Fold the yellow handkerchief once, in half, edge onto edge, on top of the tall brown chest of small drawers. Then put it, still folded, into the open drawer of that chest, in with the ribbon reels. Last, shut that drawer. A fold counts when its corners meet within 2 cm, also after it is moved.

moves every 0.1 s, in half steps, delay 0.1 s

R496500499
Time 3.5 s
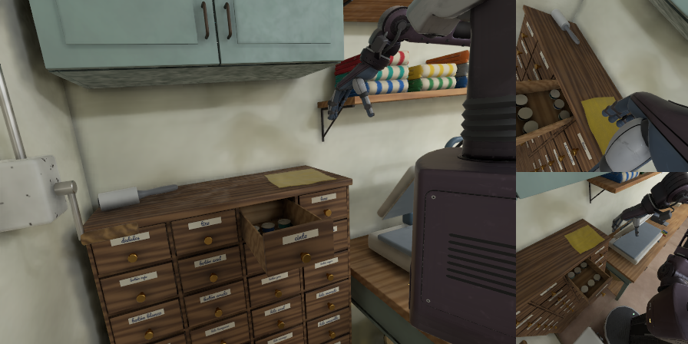C512 R557502411500600500427500568081t513490603i518589604m503590605r489590602l476588586e637478383

Rm500499500
Ri498500500m500484499r500491501l500498501
Ri496500500m500463488r500464495l502480506
Ri496500500m501453468r502447473l505455497
Ri497500500m502465463r502457456l506449473
Rl503468461
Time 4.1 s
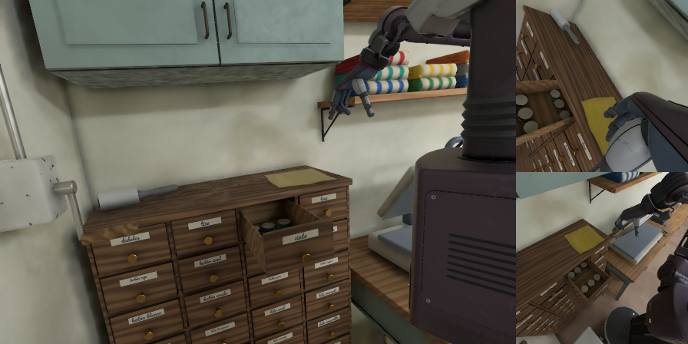C512 R556502411500600500427500568062t513490603i514589604m504540577r491536577l481542582e637478383

Rm501496489l502490471
Rm500499495l500500486
Rm500500496r500501496
R500498500r500500498l501500498
R507496511501502504500r500500498l500500499
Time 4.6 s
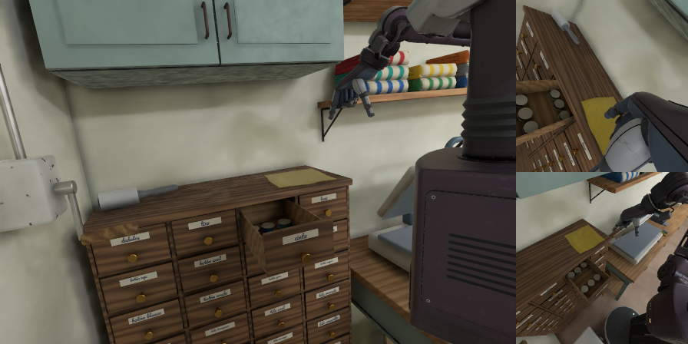C512 R557502411500600500427500568061t513489603i513589604m505536563r491533557l482532551e637478383

R519494527499508510500r500500498
R536494548499512516500r500500499
R551498567498516522500
R561506583496518526500e550574527
R563520596493520529500
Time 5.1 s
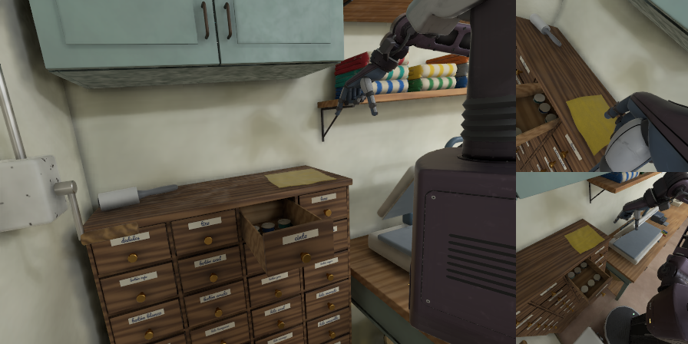C512 R566502424484599499435491576061t513489603i513589604m505536563r491533556l482532550e646490388

R560536606493522529500
R547556610490520526500e526616560
R523576611489514524500e505624573
R491592608488508519500e482622582
R454598599490504512500e455610589
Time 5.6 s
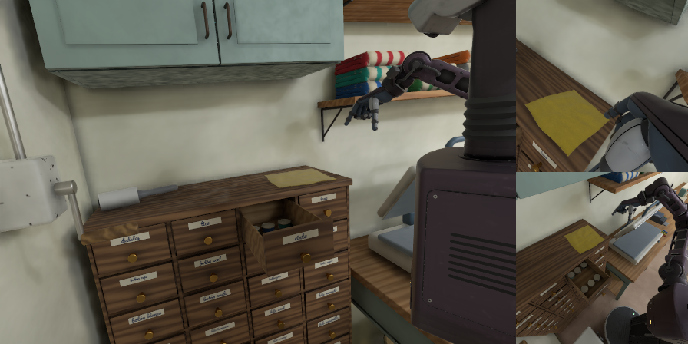C512 R575516451461592493449485585061t513489603i513589604m505536563r491533556l482532550e650517403

R417592582494498505500e433590591
R386580562499492498500e407572587
R365564545505488491500
R354544529513486485500
R356524515520486481500
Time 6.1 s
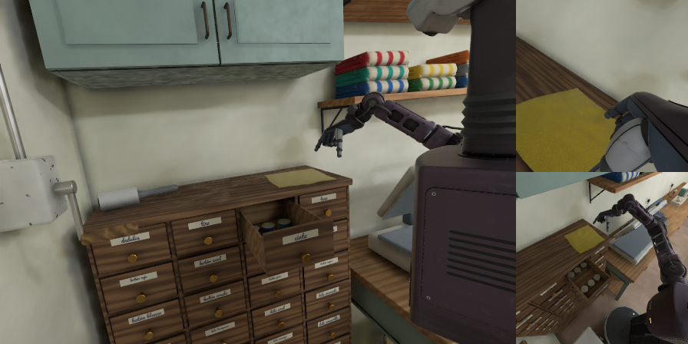C512 R549534466465593490443487581061t513489603i513589604m505536563r491533556l482532550e625537425

R363506503527486481500
R379490493529488481500
R400480487530490482500
R420476487527492485500
R441478489524494488500e473436500
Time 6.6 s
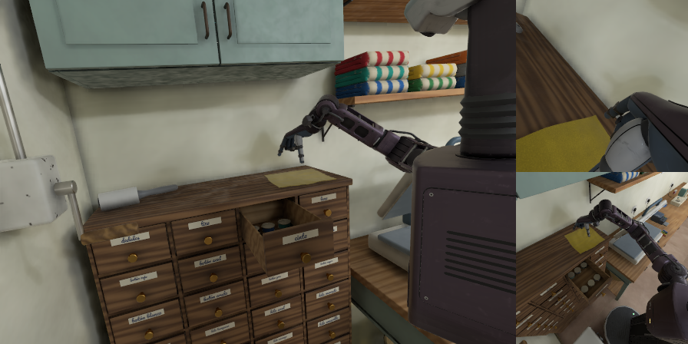C512 R521533466480598509432480571061t513489603i513589604m505536563r491533556l482532550e600532433

R462484493517498493500e500426494
R485488495509500497500
hold
hold
R499500498
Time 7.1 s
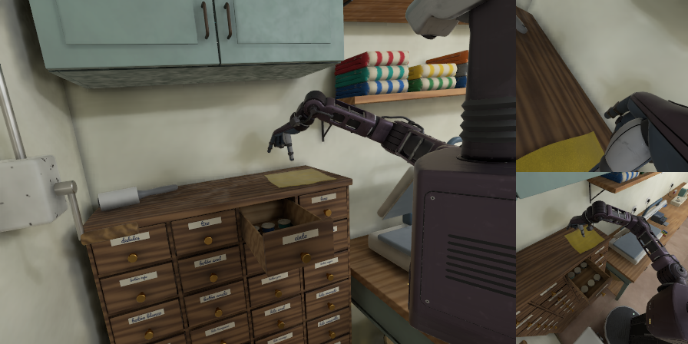C512 R516531466484597516431477568061t513489603i513589604m505536563r491533556l482532550e599523432

hold
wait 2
R500498494
R500496494
R500496494
hold
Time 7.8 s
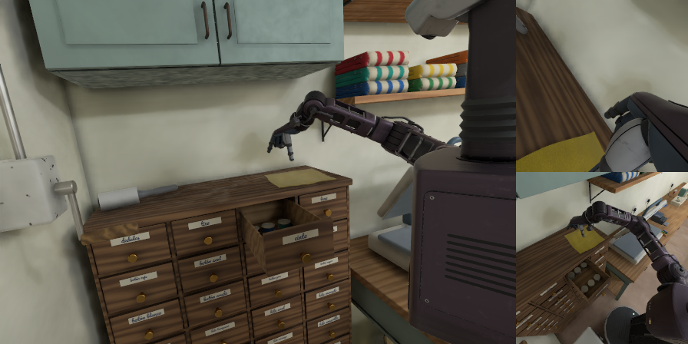C512 R516530465483597516431477568061t513489603i513589604m505536563r491533556l482532550e599523432

hold
R496510501490508493500t500502501i500498501e485488500
R494522507481516486500t500512501i500489501e471478500
R490528512474522482500e461470497
R490530512475522480500t500513500i500487500e456464495
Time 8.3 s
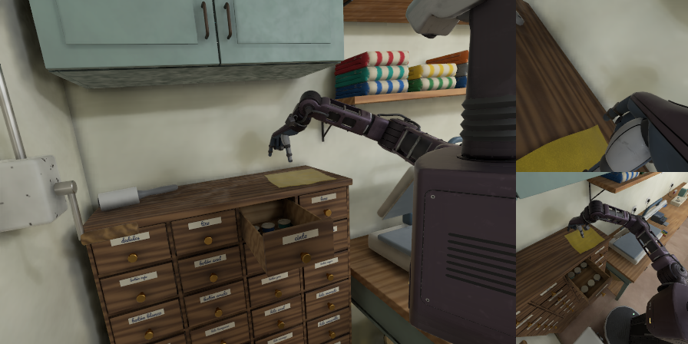C512 R515534467492599507436490576046t513499605i513579605m505536563r491533556l482532550e595519432

R490528512473522479500t500505500i500499500e455458491
R492528512475522480500t500511500i500488500m500500499r500501499l501501499e452454488
R493530510476522482500t500504500i500496500l501500500e450458485
R495530509478520483500t501514499i501485499m500500499r500501499l501500499e450468485
R496528505485514487500t500499500i500502500m500500501l500500501e461482490
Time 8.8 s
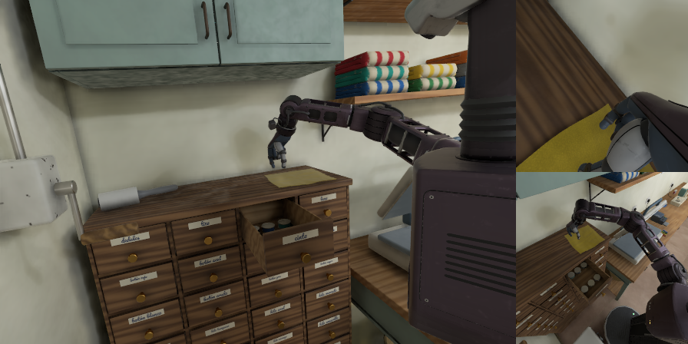C512 R514542469507598484451517586028t513511605i513567605m505536562r491534555l482533550e583509429

R497526503492508493500m500500501l500500501e478494496
R498522499497504497500l500500501e492502500
R501518498r500500501
R501516496l500500499e502498501
R501516496e504496499
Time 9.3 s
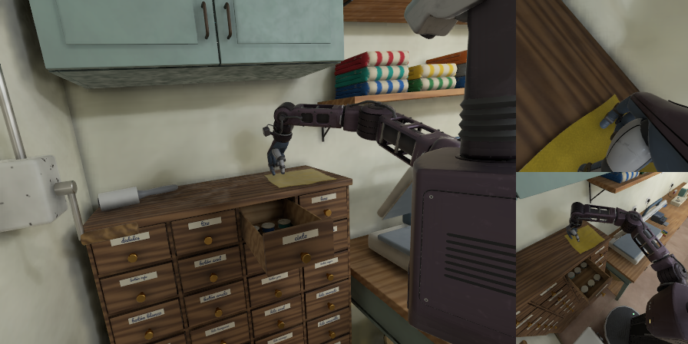C512 R514548470510597480456523587033t513508605i513571605m505536563r491534556l482533551e580509428

R499512496e504496499
R499512496e504498499
hold
R501504496
hold
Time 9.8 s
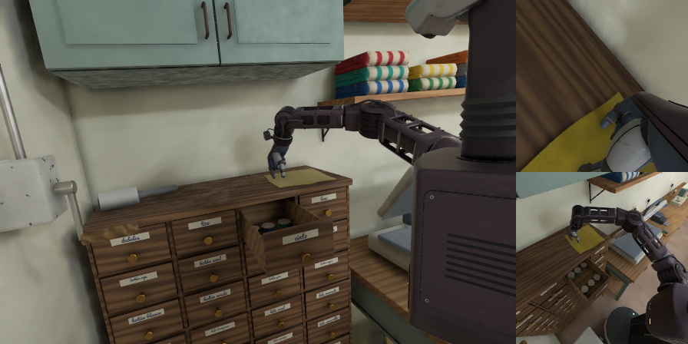C512 R514550470510598480455522587033t513508605i513571605m505536563r491534556l482533550e580508428

hold
R480504490
R460504482498498499500e464490489
R440502476e446488484
R435502474
R435502474501496498500
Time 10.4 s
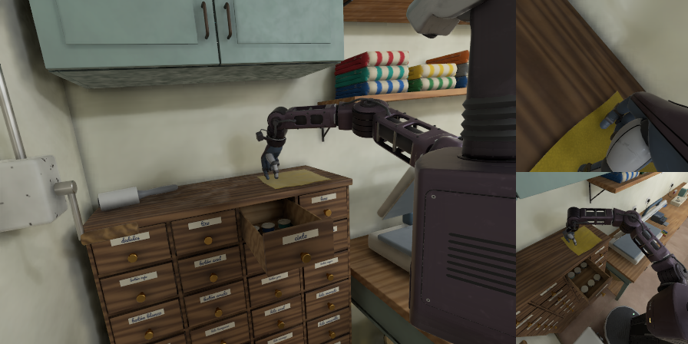C512 R504550467510597480455522586032t513508605i512570605m505536563r491534556l482533550e571506425

R437502475
R442500477500496500500
R450500479
R469500485
Ri500502500
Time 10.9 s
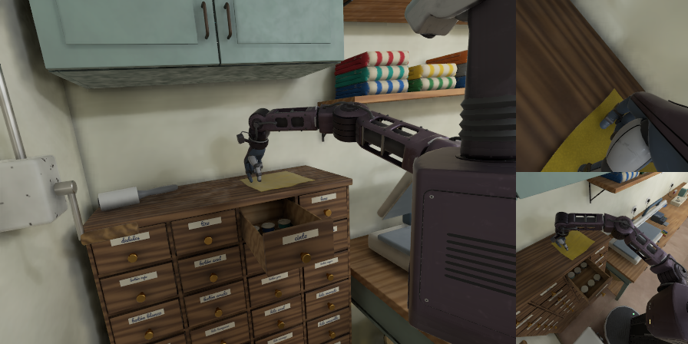C512 R492550462511597481453522585032t513508605i513570605m505536563r491534556l482533550e559507421

hold
hold
hold
R499482498
R504466495
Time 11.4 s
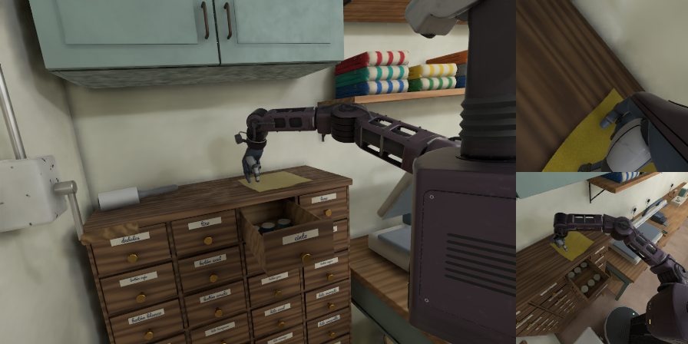C512 R492549462511597480453522585033t513508605i513571605m505536563r491534556l482533550e559507421

R522460482506502502500e536458498
R548470466509504505500i500499500e579446507
R570482454513506506500
R579494451514506508500
R578502448514506508500
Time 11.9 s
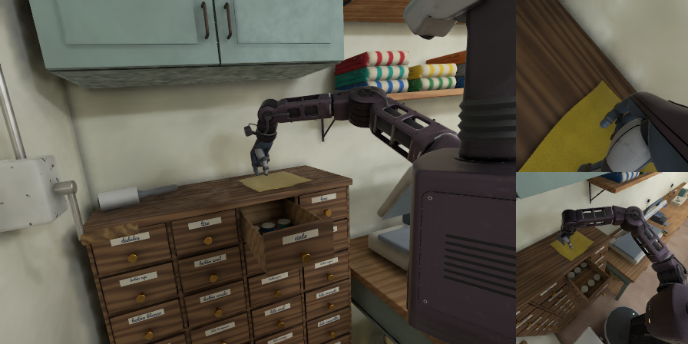C512 R503543456506599488455513588033t513508605i513571605m505536563r491534556l482533550e577497422

R574506449514506508500
R566512453513506506500
R556518460511506503500
R535524475
R514528489
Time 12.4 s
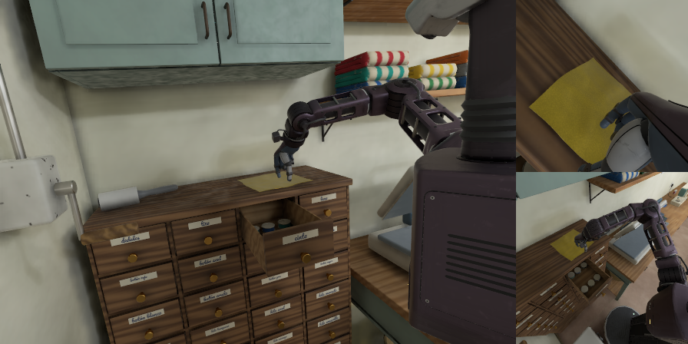C512 R518547446500600499459501591033t513508605i513571605m505536563r491534556l482533550e596496423

R501530496
R497526497
R499514498
hold
hold
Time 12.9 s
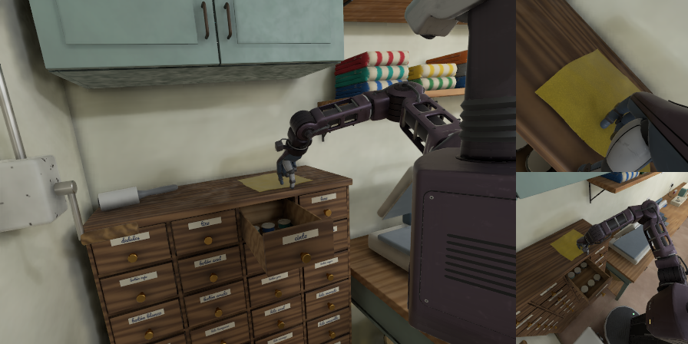C512 R518551446501600499459502591033t513508605i513571605m505536563r491534556l482533550e596498424

R499502498
Ri500499500
R502502488500500500500
R506502473500502500500
R511502462508502502500
R513506458519502508500i501497501
R512510460528502512500
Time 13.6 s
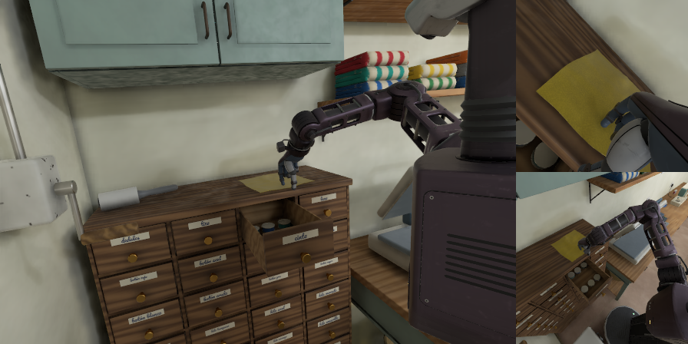C512 R520552442499600502460498592034t513508605i512572605m505536563r491534556l482533550e597497423

R509510463531502514500i500497500
R508512465531502514500i500496500
R506512464531502514500e481484494
R506512466530502513500e466464481
R505510468528502510500i500497500e448440464
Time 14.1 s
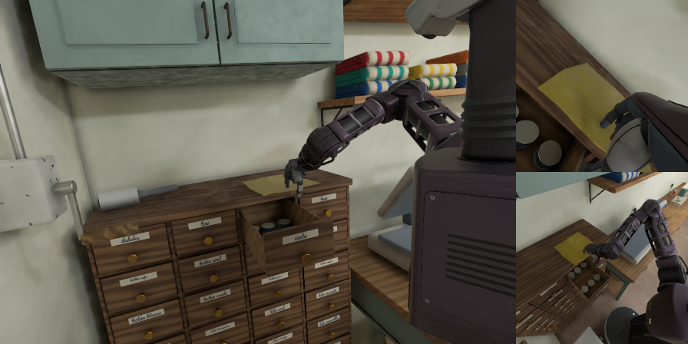C512 R522554434487595529464469588033t513508605i513571606m505536563r491534556l482533550e594493422

R505508476523502507500e451444462
Re472468475
R501502496
hold
hold
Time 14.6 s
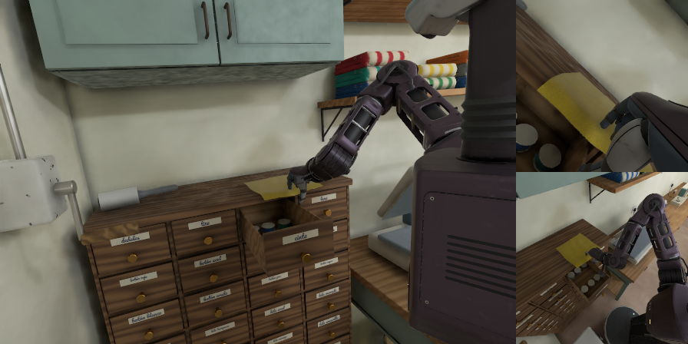C512 R523555431484590541466456583033t513508605i512570605m505536563r491534556l482533550e588486417

hold
hold
R494496507t500504500i500494500
R491490516i500495500
R490490526t500504500i500495500
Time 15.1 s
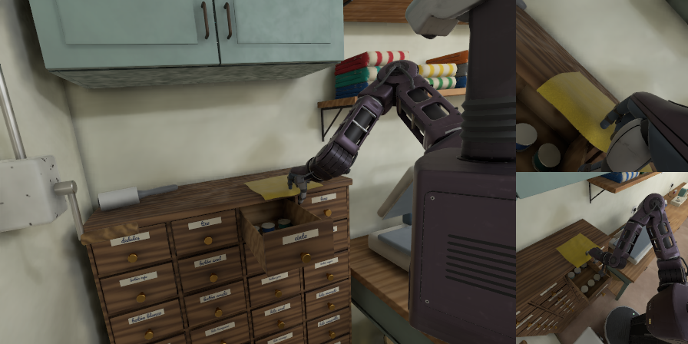C512 R522555432484590541466456583029t513510605i512567605m505536563r491534556l482533550e588486417

R490494528t500504500i500494500
R489496524499502502500t500504500
R491494516t500504500i500494500
R494492507t500505500i500494500
R498488499t500505500i500494500
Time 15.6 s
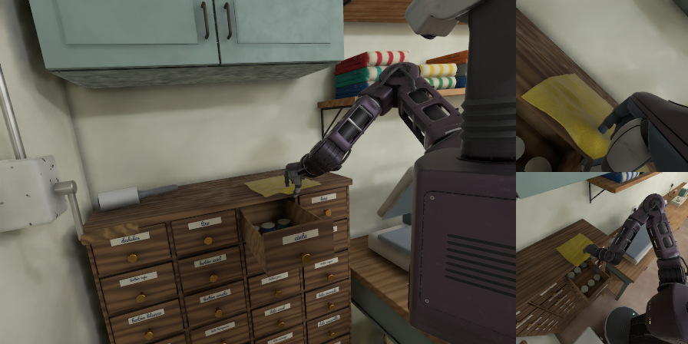C512 R520553438484590540467457584020t513515605i513559606m505536563r491534556l482533550e590487417

R499486496t499505500i500494500
R499484496t500505500i501494500
R499486496t500505500i501494500
R499490498t500505500i501493500
R499492498t500505500i501494500
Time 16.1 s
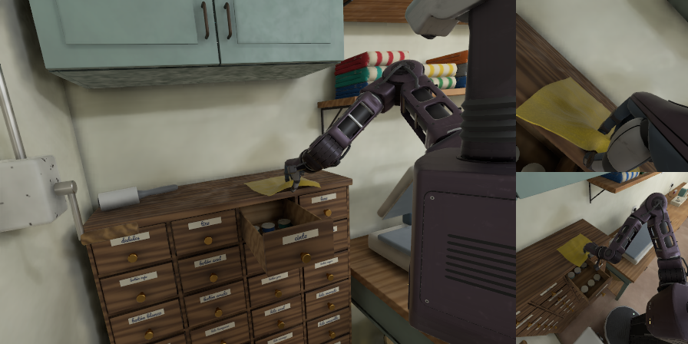C512 R520550438484590540467456584008t513522605i513550606m505536563r491534556l482533550e591486416

R499494498t500506500i501493500
R502496494t500506500i501493499
R502500492t500506500i501493498
R502502492t500506499i500495498e497494497
R500502492t500507500
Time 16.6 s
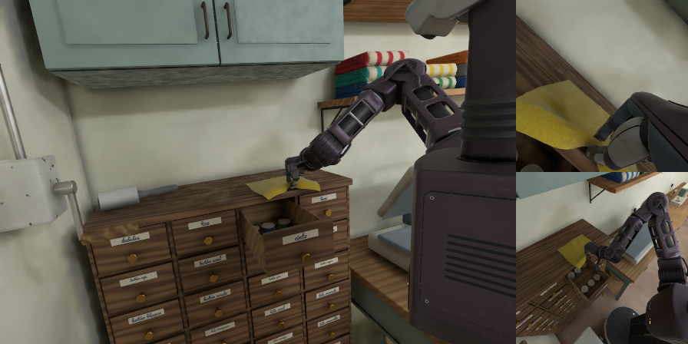C512 R520549438484590540467456584000t513529605i515543605m505536563r491534556l482533550e591485416

R500502492t500508499
R500502492t500505498i500497499
Rt501508497i501493498m500500498r500500498l500500499
Rm500500497l501500498
Rr500500497
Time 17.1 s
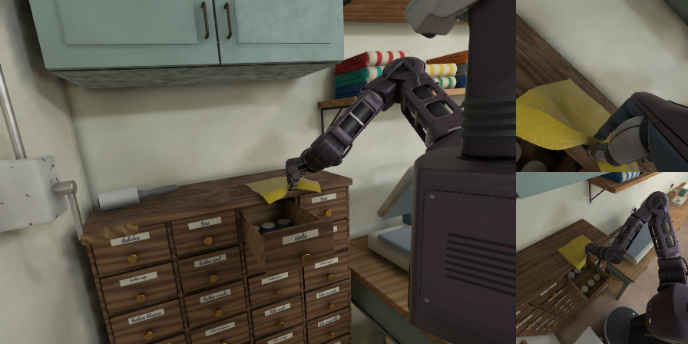C512 R521550437484590540467456584000t512531605i514544606m505536562r492534555l482533549e591485416

Rm500500497l501501498
Rr500500498
Rm500500498r500501498l500501499
Rl500500499
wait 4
R498480506489500495500
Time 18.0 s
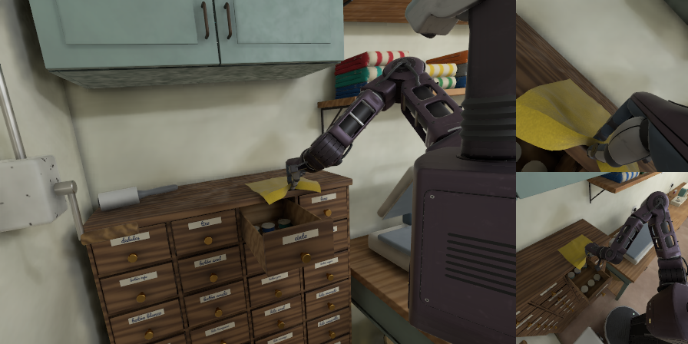C512 R521550437484590540467456584000t512530605i514543606m505537558r492535551l482534546e591485416

R495460511478500489500e535494494
R492446519470500487500e540502499
R489446524468500488500e529514509
R483448537468500488500e512518514
R478456546470500489500
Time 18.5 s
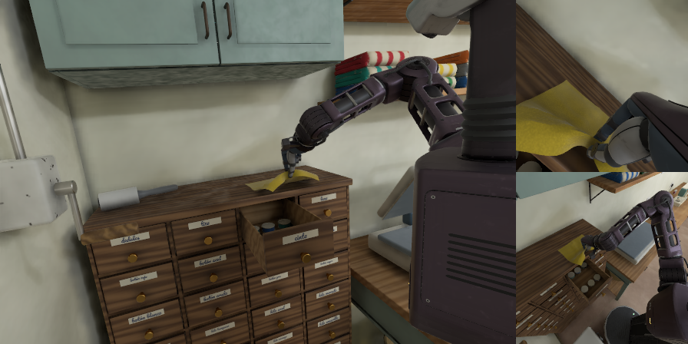C512 R519539442493598518465480591000t512530605i514543605m505537558r492535551l482534546e597486416

R476470553474498490500
R475480555476498491500
R477494558478500491500
R477506556479500492500
R478516552483500493500
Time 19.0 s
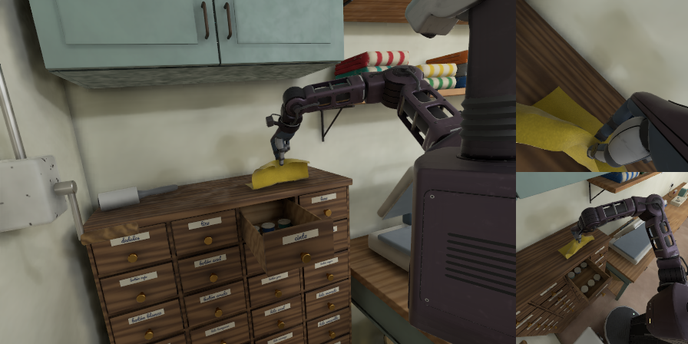C512 R513535455501600496463504593000t512530605i514543605m505537558r492535551l482534546e588490419

R480520546487500494500
R484524539491500495500
R486526533493500496500
R489528530495500496500
R488528528494500498500
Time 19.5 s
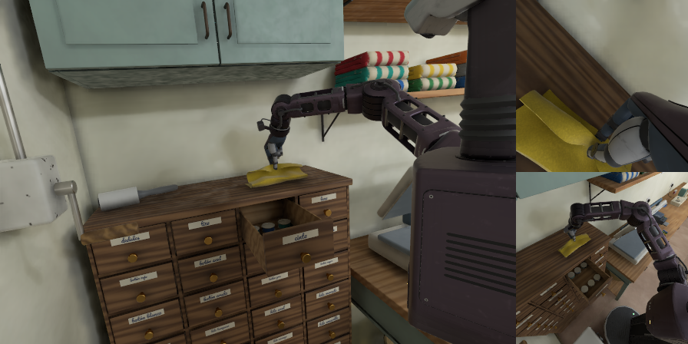C512 R509542466506599487464514592000t512530605i514543605m505537558r492535551l482534546e578496422

R489526524496500499500
R489524522496500499500
R494514513
hold
hold
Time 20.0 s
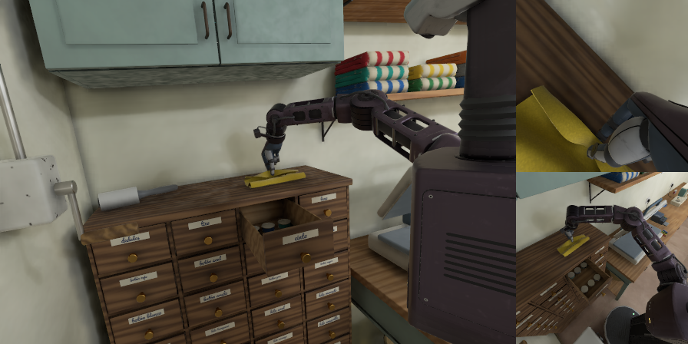C512 R507547471506598484464518591000t512530605i514543605m505537558r492535551l482534546e573501424

hold
hold
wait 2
R503490489498500499500
R506480479496500499500
R510474474496500499500
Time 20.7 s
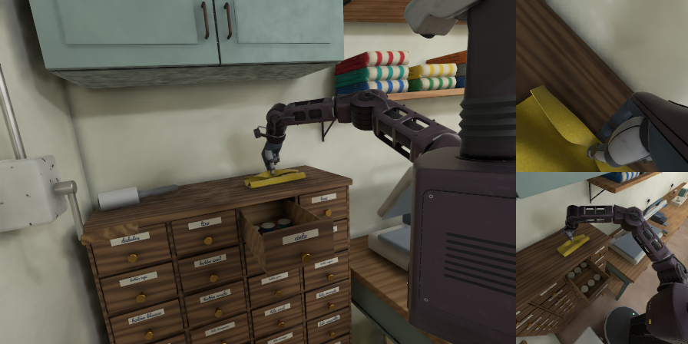C512 R508546470506598483464518591000t512530605i514543605m505537558r492535551l482534546e574500423

R510478472497500497500
R510494474497500497500
R507508477496500499500
R505518483496500499500
R505520485
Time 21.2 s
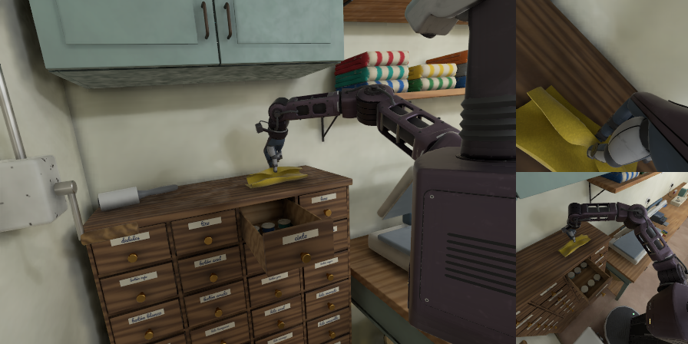C512 R510544464508598480464522591000t512530605i514543605m505537558r492535551l482534546e578498423

hold
hold
hold
R499500496
hold
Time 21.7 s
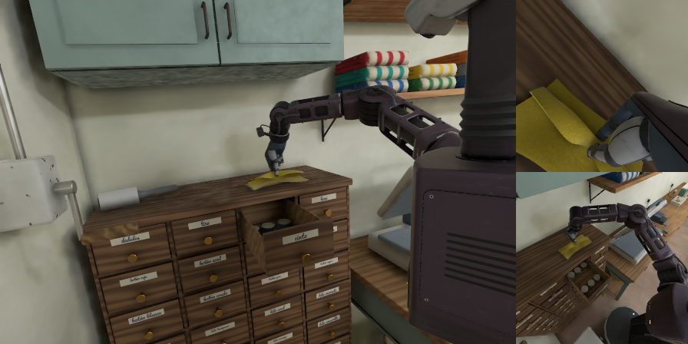C512 R511546463508597479464522591000t512530605i514543605m505537558r492535551l482534546e578498423

hold
hold
R501498498t501508498
R498500501t501501499i500502500m500500501r500499501l500500501
R496500507t501488500i499517501m500500503r500499502
R495498509t501479499i499526500m500500504r500498503l500500503
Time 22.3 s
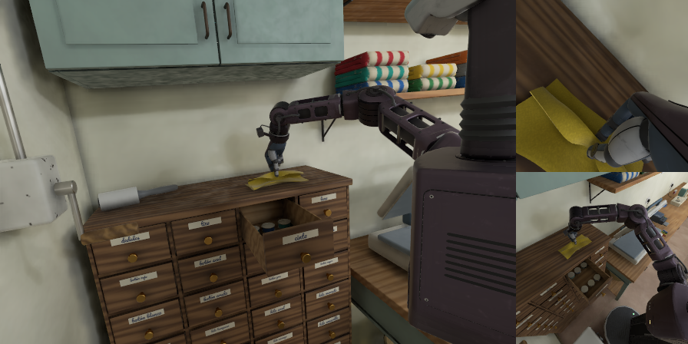C512 R510547464508597479464522591000t512529605i514543606m505536558r492534552l482533547e577499424

R495494511t500480499i499525499m500500504
R495488509502500501500i499515498m500500502r500500502
R497474503511496505500e506484493
R502460499519490508500t500498500i500501500
R522460496519478508500l500499501
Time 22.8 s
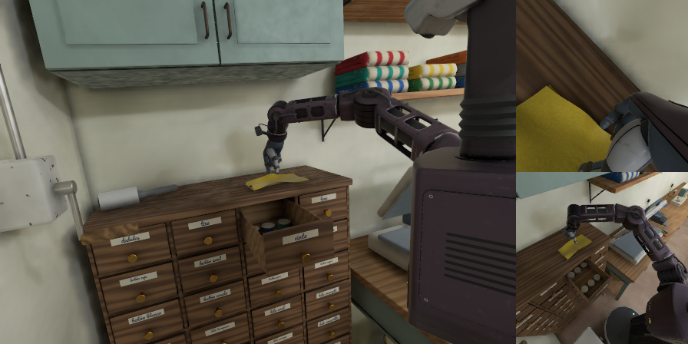C512 R509544467507598483462518591032t513509604i512571605m505536562r492533555l482534549e578497423

R540472499511466503500
R555488504501458498500
R558498507493456494500
R559504505490454493500
R558504503490456493500
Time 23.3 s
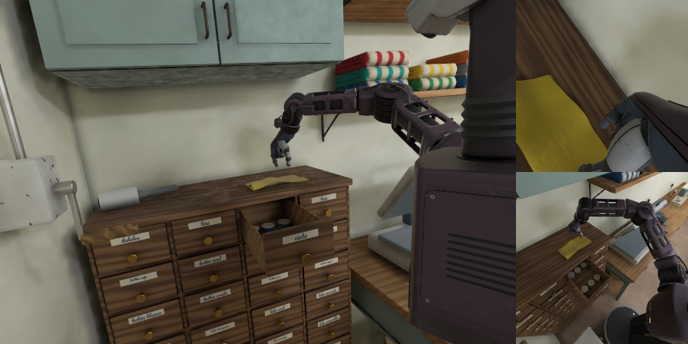C512 R520539468510599490436515575033t513508604i513570605m505536562r492534555l482533550e592500425

R548504500492464493500
R532504497495472494500e517528511
R523504494497478495500e512558522
R520502497e513558520
R514500502499496498500
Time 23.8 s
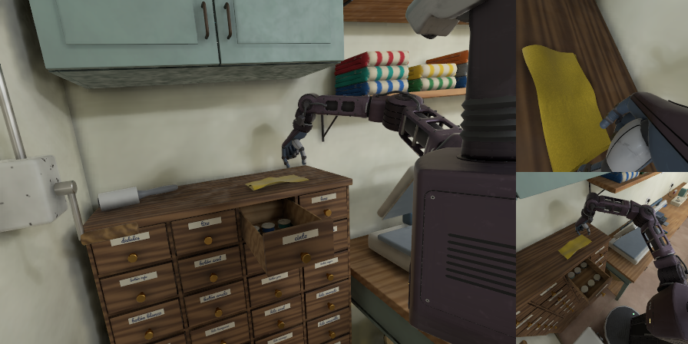C512 R530540468518598488419522555033t513508604i513570605m505536562r492534555l482533550e598510429

hold
hold
hold
hold
R501508498
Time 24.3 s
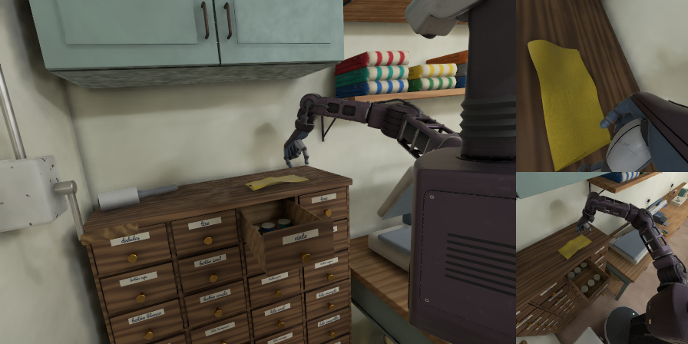C512 R531540469519597488419522554033t513508604i513570605m505536562r492534555l482533550e597510429

R500518500
R500524500e505520506
R498522499500498500500
R499522498
R499522498
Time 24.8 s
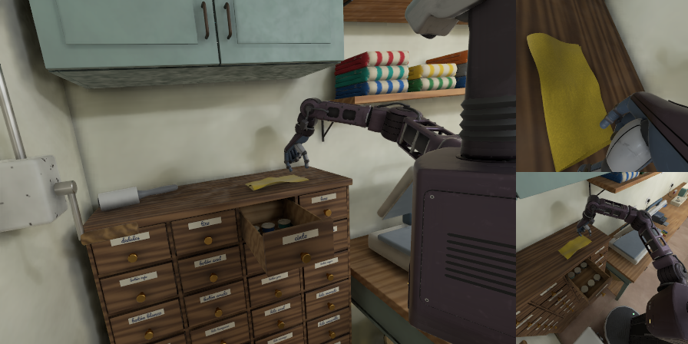C512 R531545469519597488419523554033t513508604i513570605m505536562r492534555l482533550e598513430

R499522496e506502500
R501520498e504496499
R501512498
hold
hold
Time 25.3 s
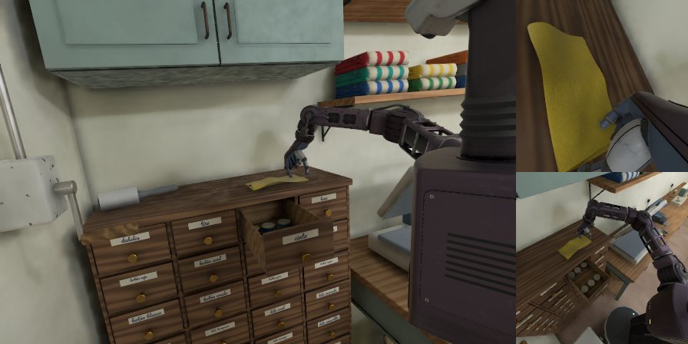C512 R531549469519598488418522553033t513508604i513570605m505536562r492534555l482533550e599513430

hold
R507502477i500501500
R513502456498502499500e536490492
R521502437498504499500e546480487
R521502431498506499500e546480485
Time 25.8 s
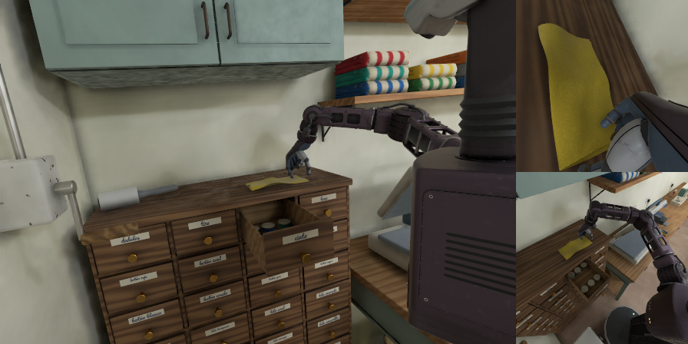C512 R533549463518598488419522554033t513508604i512572605m505536562r492534555l482533550e604511429

R519502429499506498500i501499500e543494488
R515502429501506498500e536502492
R508504431501508502500i501498500e536506492
R500506431506508508500
R490508435512508516500
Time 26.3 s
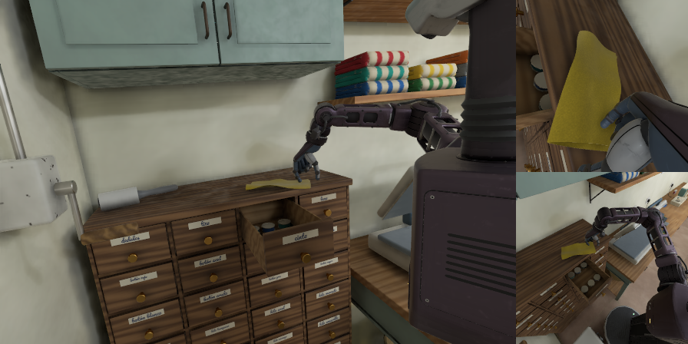C512 R536550447515598489422518560033t513508604i512571605m505536562r492534555l482533550e614511426

R480510440518508524500
R470510447521508527500i501499501
R462512453523508528500
R456512460525508528500
R451512462524506530500
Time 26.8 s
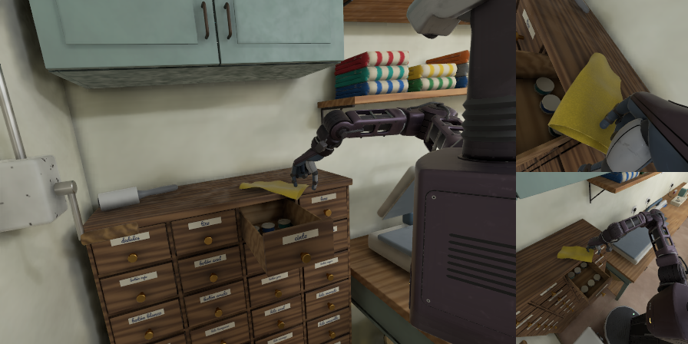C512 R528552436492599508426489566032t513508604i513570606m505536562r492534555l482533550e616513426

R448514466525504528500
R448514470525504528500e461498511
R452512473524504526500i500501500
R457510477520502523500
R471508485514502515500
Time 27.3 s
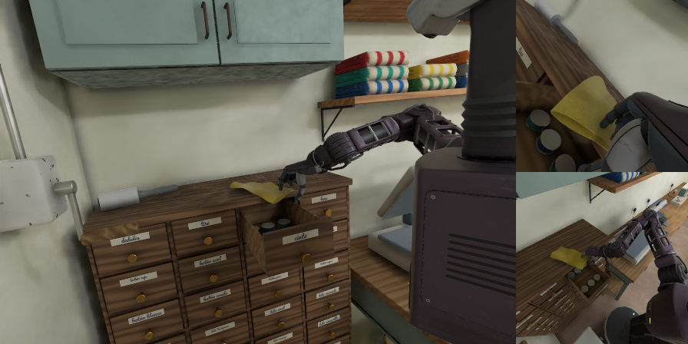C512 R516554430471592528434460563033t513508604i513571606m505536562r492534555l482533550e607513429

R486504492
hold
Ri500499499
Ri500498499
R494496500t500505500i500495500
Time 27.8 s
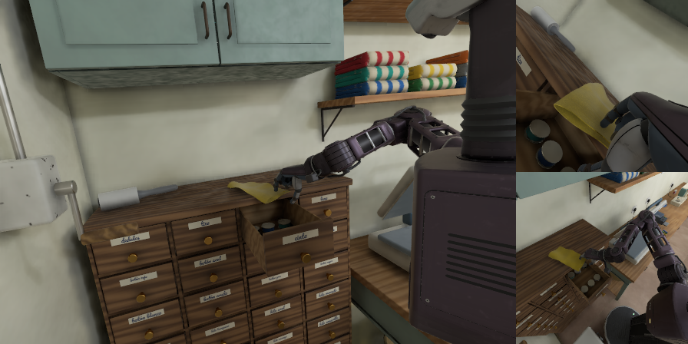C512 R515555429469590531435456562033t513508604i513571605m505536562r492534555l482533550e604514429

R486492506i500494500
R478490512t500505500
R470494516t500504500i500495500
R472496517t500504500i500495500
R479496515t500504500
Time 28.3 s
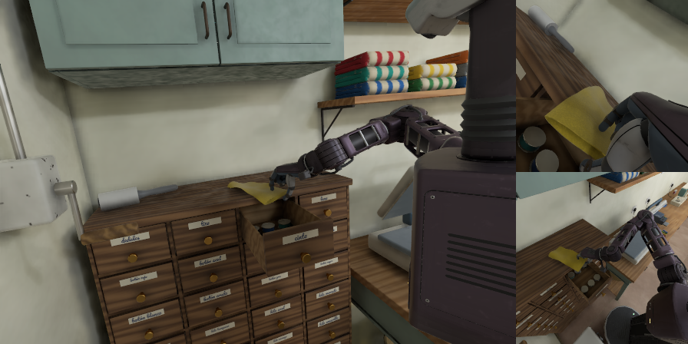C512 R509554433469590531435456563022t513515604i513563605m505536562r492534555l482533550e601513430

R487494509t500504500i500496500
R496490501t500504500i500496500
R499488498t500504500i500496500
R501484496t500504500i500496500
R499484496t500504500i500496500
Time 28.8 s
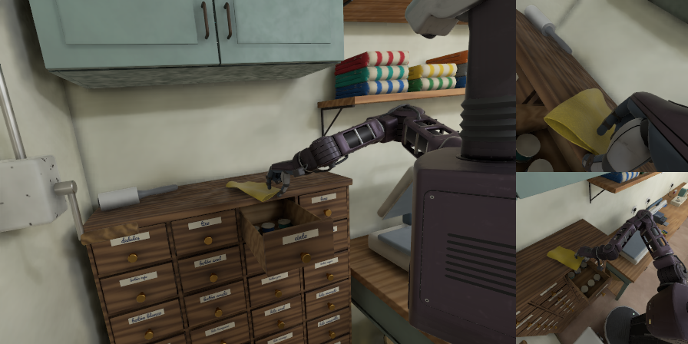C512 R508551434469590531435456562014t513520605i513558605m505536562r492534555l482533550e600512430

R499488496t500504500i500496500
R499492498t500505500i500496500
R498494499i500496500
R501496498t499505500i500496500
R502500494t499505500i500496500
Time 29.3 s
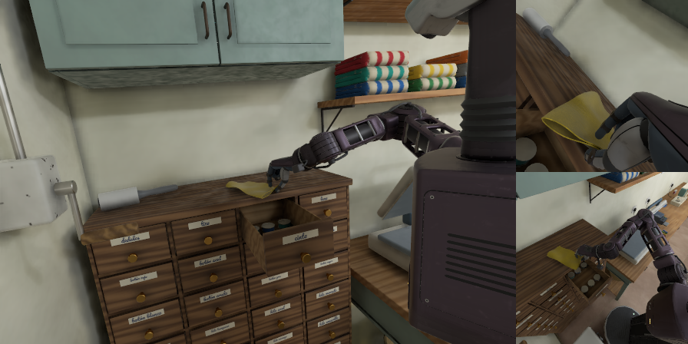C512 R508549434469590531435456562005t513526605i513552605m505536562r492534555l482533550e600511429

R504502493t500505500i501495500
R504502493t500505500i500495500
R504502493t500505500i500495500
R502502492t500505500i501495500
R502502494t500506500i501494499
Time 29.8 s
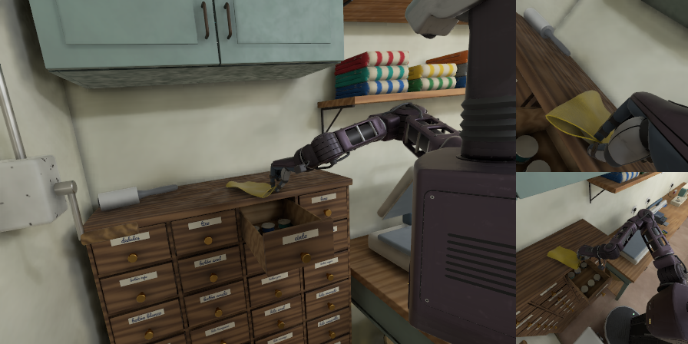C512 R509550433469590531435456563000t512532605i513547606m505536562r492534555l482533550e601511429

Rt500507499i501493498
Rt500509499i501492498
Rt500508497m500500499l501500499
Rt501508497i502491497m500500498r500500498l501500498
Rt501510497i502489497m500500497
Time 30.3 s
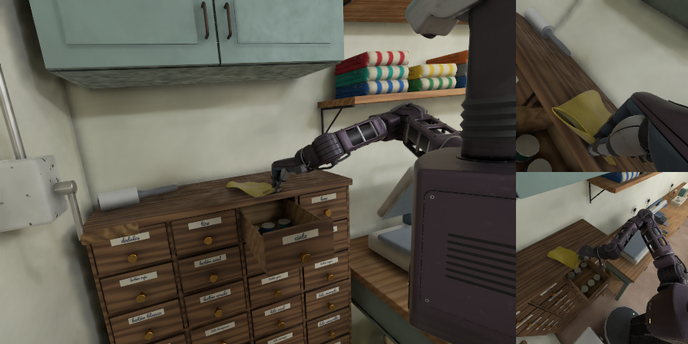C512 R509550433469590531435456562000t512533606i514545606m505536561r492534555l482533549e601512429

Rm500500497r500500498l500500498
Rr500500498
Rm500500498r500501498
R500498492498500499500l500501499
R503490476495506496500e491480495
R509482457493512494500l500501499e477454487
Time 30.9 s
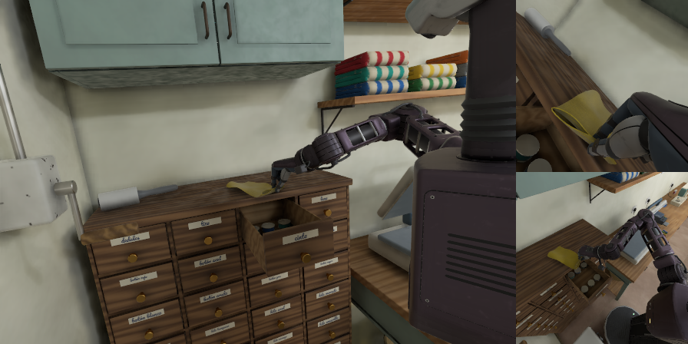C512 R509550432469590530435457563000t513533606i514546606m505537558r492534552l482533547e601510429

R511482441492522491500e459428475
R512490431488528490500e444412463
R512502426486534490500e429394443
R513512427486536492500e421392428
R516522434488534492500e426412428
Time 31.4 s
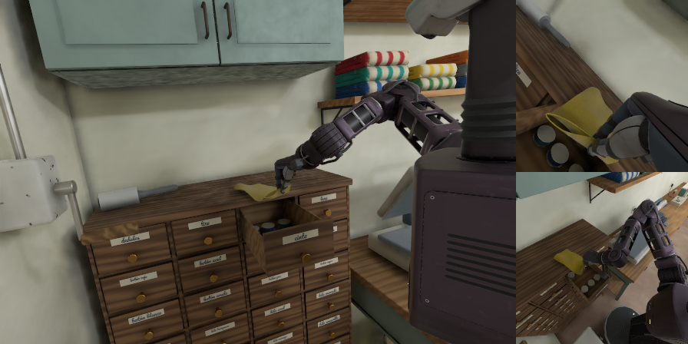C512 R513548417481595527448467579000t513533606i514546606m505536557r492534551l482534546e586488418

R518530439488528492500e434436434
R516538446488518492500e446456444
R514542452488510492500e450466450
R513546458487506494500e454476457
R509548463487504494500e457488470
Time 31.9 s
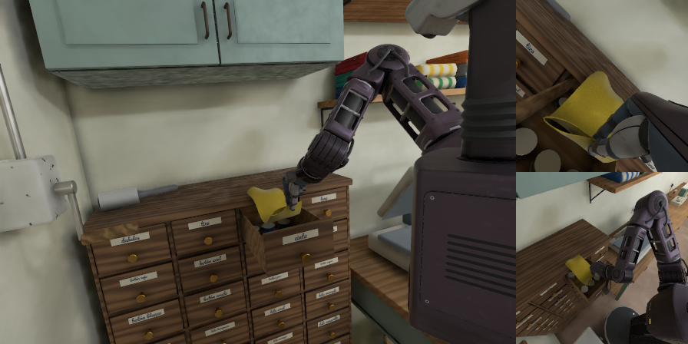C512 R517557404492598520462479590000t512533606i514546606m505536557r492534551l482534546e572477404

R506548475489502495500e463506491
R502548488491502495500e469518507
R498544499490500497500
R497540503492500498500
R496536505494500498500
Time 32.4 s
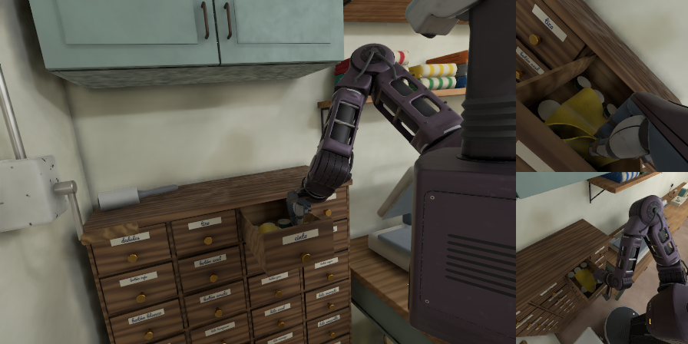C512 R518569400495599511463488592000t512533606i514546606m505536557r492534551l482534546e564481405

R497532503495500496500
R498518499
R499506498
hold
hold
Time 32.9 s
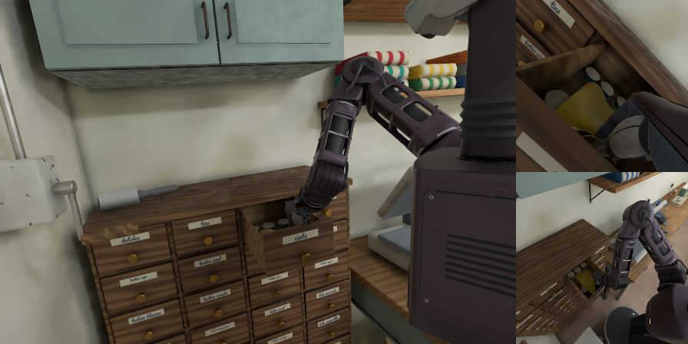C512 R518574401497600508463492592000t512533606i514546606m505536557r492534551l482534546e562484407

hold
Ri501491497
R499498496t500503499i500497499m500500501r500500501l500500501
R499494496t500494499i499506499m500500504r500499502l501499502
R500488494t500489499i498511500m500500505r500499503l500499503
R500472494498498499500t501488499i499511499
R500454492496498499500t500492499i499507499r500500502
R502438492496496499500l500500501e555462485
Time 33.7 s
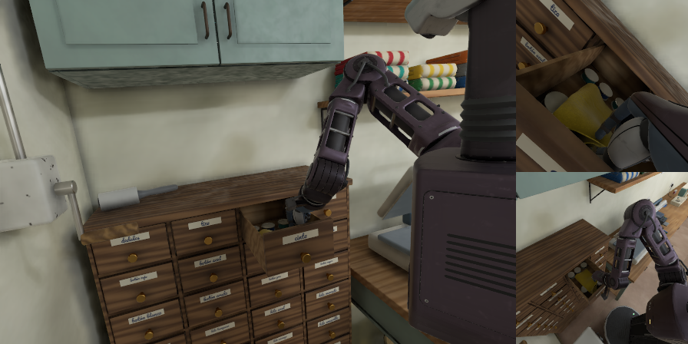C512 R518570400497600507462492592010t513523605i513556606m505536562r492533554l482533549e567481406

R502434492496496499500e558462482
R500436492496496499500
R500446494495498496500
R499468496497498497500
hold
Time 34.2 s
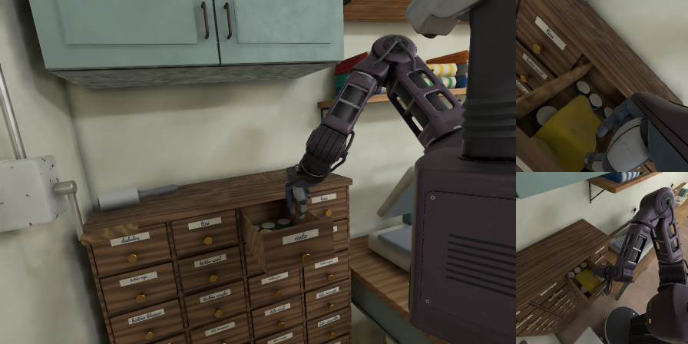C512 R519556399498600503460497591013t512522604i513557605m505537563r492534555l482533550e578474403

hold
hold
hold
R501500475498504499500
R505500449496508499500
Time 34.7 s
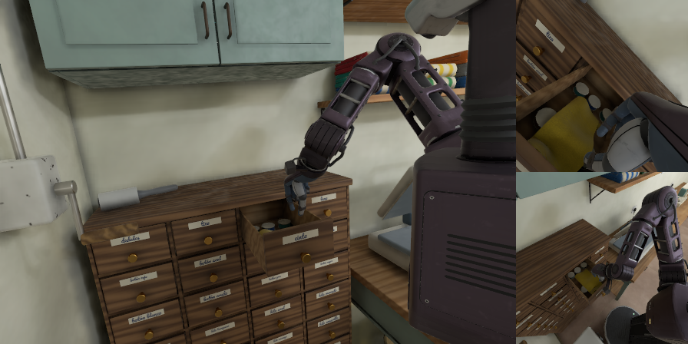C512 R519555399499600503459497591013t512522604i513557605m505537563r492534555l482533550e578474403

R507502421494512498500
R510502405492514498500e456474443
R511504395492514498500
R512506395491514495500
R512524405491514495500
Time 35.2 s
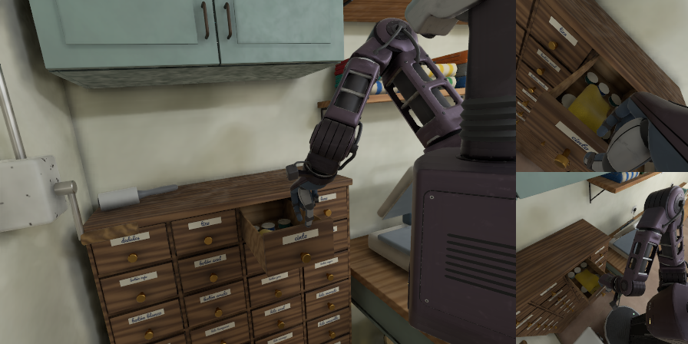C512 R521556378500600498469502595013t512522604i512557605m505537563r492534555l482533550e567468389

R509544421492512498500
R504568451494506498500
R500586479e412548493
R499594496e408574523
R500592500e410592536
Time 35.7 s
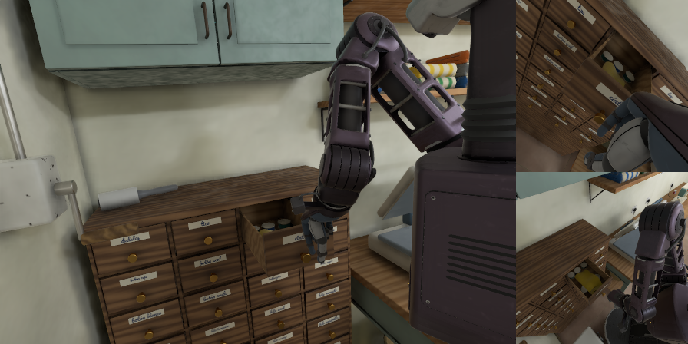C512 R523571364502600494475507597013t512521604i512557605m505537563r492534555l482533550e547477383

R500576500e429588535
R500558500e448574528
R501532498e472544517
hold
hold
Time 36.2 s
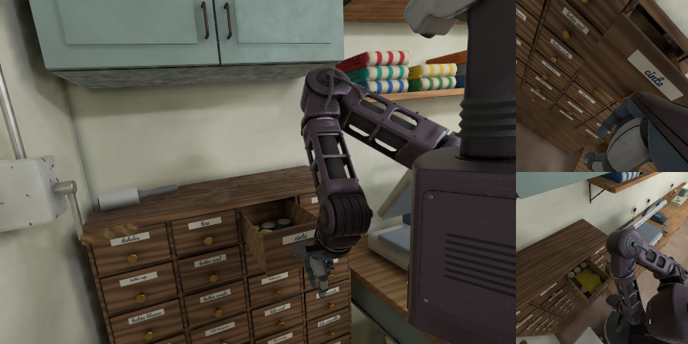C512 R523586365502600493475507597013t512521604i512557605m505537563r492534555l482533550e535491389

hold
R495500511e508512523
R490500528e516520544
R484502545502498501500e523506540
R482500555504496501500e529486523
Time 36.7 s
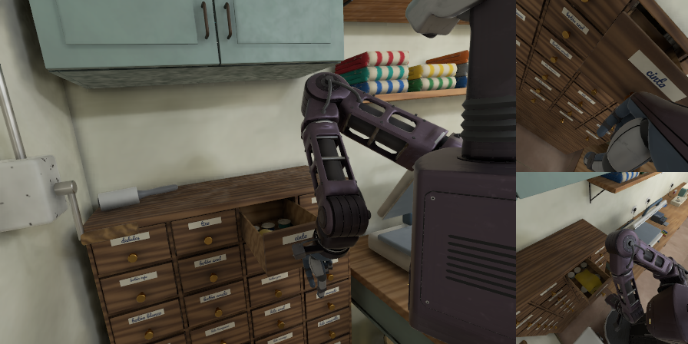C512 R522585368502600493475507597013t512521604i512557605m505537563r492534555l482533550e538493395

R481500565508490502500e533482522
R477500577509486505500i500502501e538490534
R474502586511484505500e540496541
R475502591511484505500e542500542
R476502589511482505500e545508547
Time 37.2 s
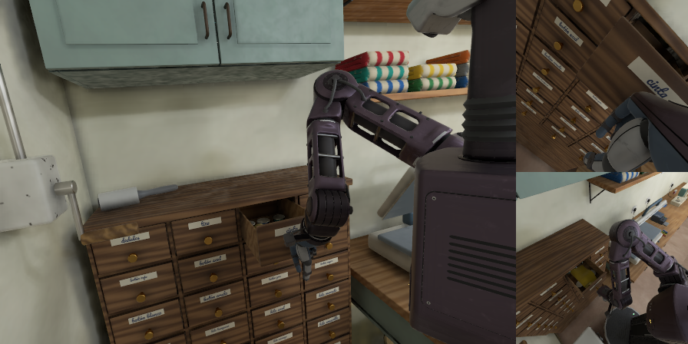C512 R516586386500600500465500594012t512521604i513555605m505536562r492534555l482533550e547491403

R474502586511482505500i499503500e549516554
R474502586511484505500e550524557
R474502586511484505500e548522550
R477502579509486505500e550528550
R479500569508488502500m500501501e550536548
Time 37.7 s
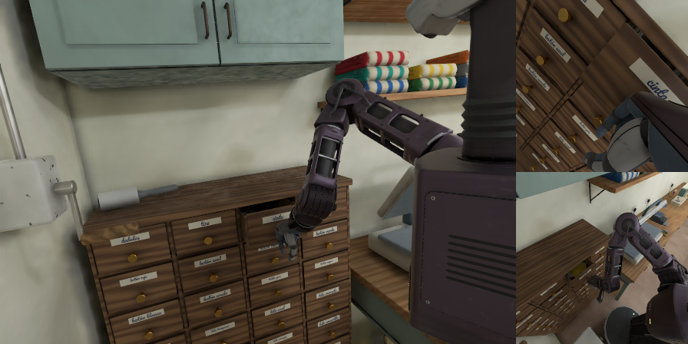C512 R510587407495600508452491587012t512521604i513557605m505536562r492534555l482533550e558496415

R484500554e542534540
R486498540e531526528
R490498528t500501500e521518519
R491498522e517516513
R494498515m499502501
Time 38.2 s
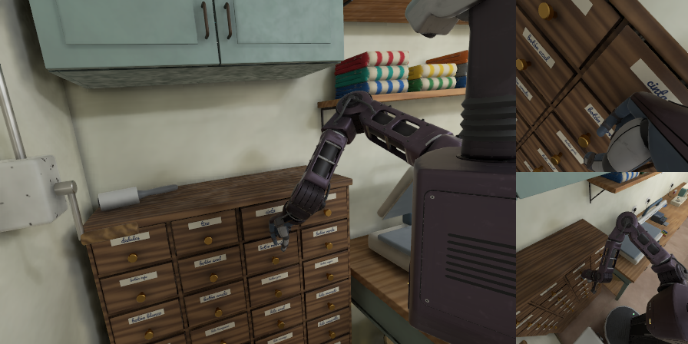C512 R507587418494599510449488585012t512522604i512557605m505536562r492534555l482533550e565503422

hold
hold
Ri500500501m500501502
R496498499i500499500
R499496489t500487500i500511499
R506490475t500481500i500518499
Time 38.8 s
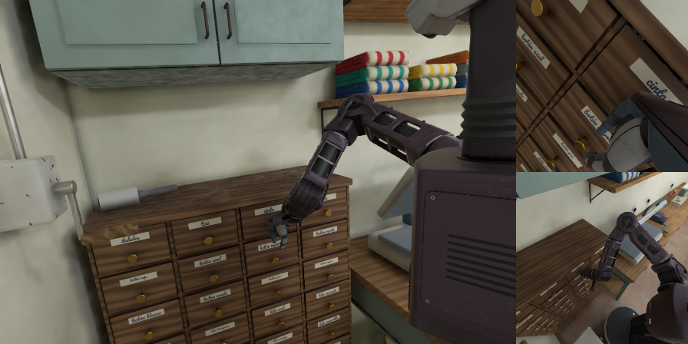C512 R507587419494599510449488585012t513522604i513558606m505536562r492534555l482533550e566503422

R512484453t500483500i500516500
R519480435m500499499
R522478425
R524476426e470464466
R521480435500500500500e466450452
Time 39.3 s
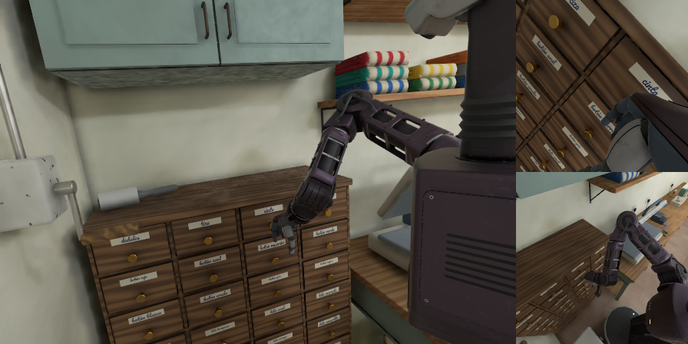C512 R511583406494599510449488585040t512503604i512576606m505537563r492534555l482533550e562498418

R517484449e467450449
R510490466e478464462
R505494483
hold
R501500498
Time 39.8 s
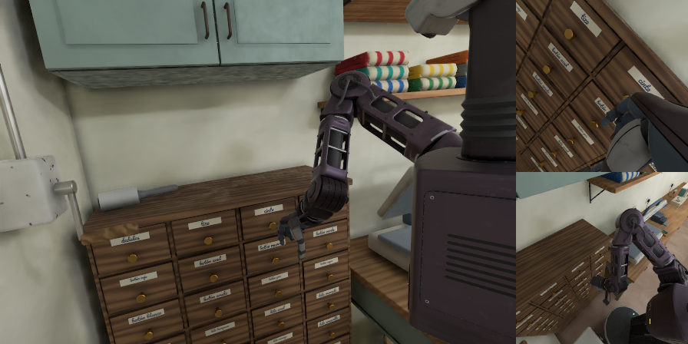C512 R514580397494599510449488585040t512503604i513576606m505537562r492534555l482533550e557491410

hold
hold
hold
hold
hold
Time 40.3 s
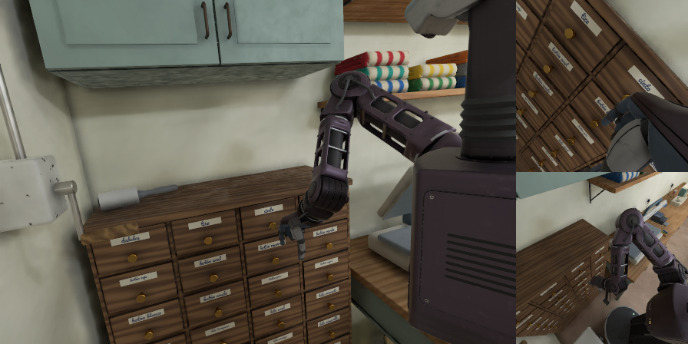C512 R514580397494599510449488585040t512503604i513576606m505537562r492534555l482533550e557491410

hold
hold
hold
hold
hold
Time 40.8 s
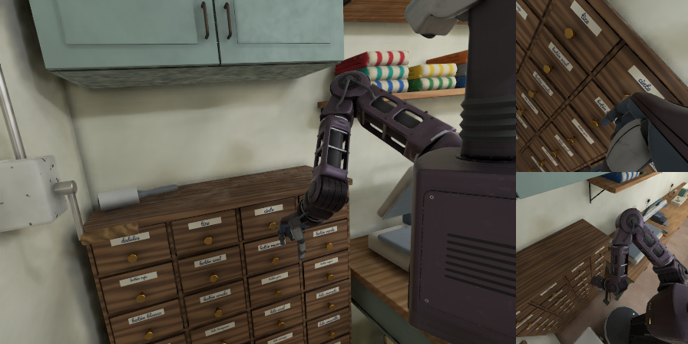C512 R514580398494599510449488585040t512503604i513576606m505537562r492534555l482533550e557491410

done
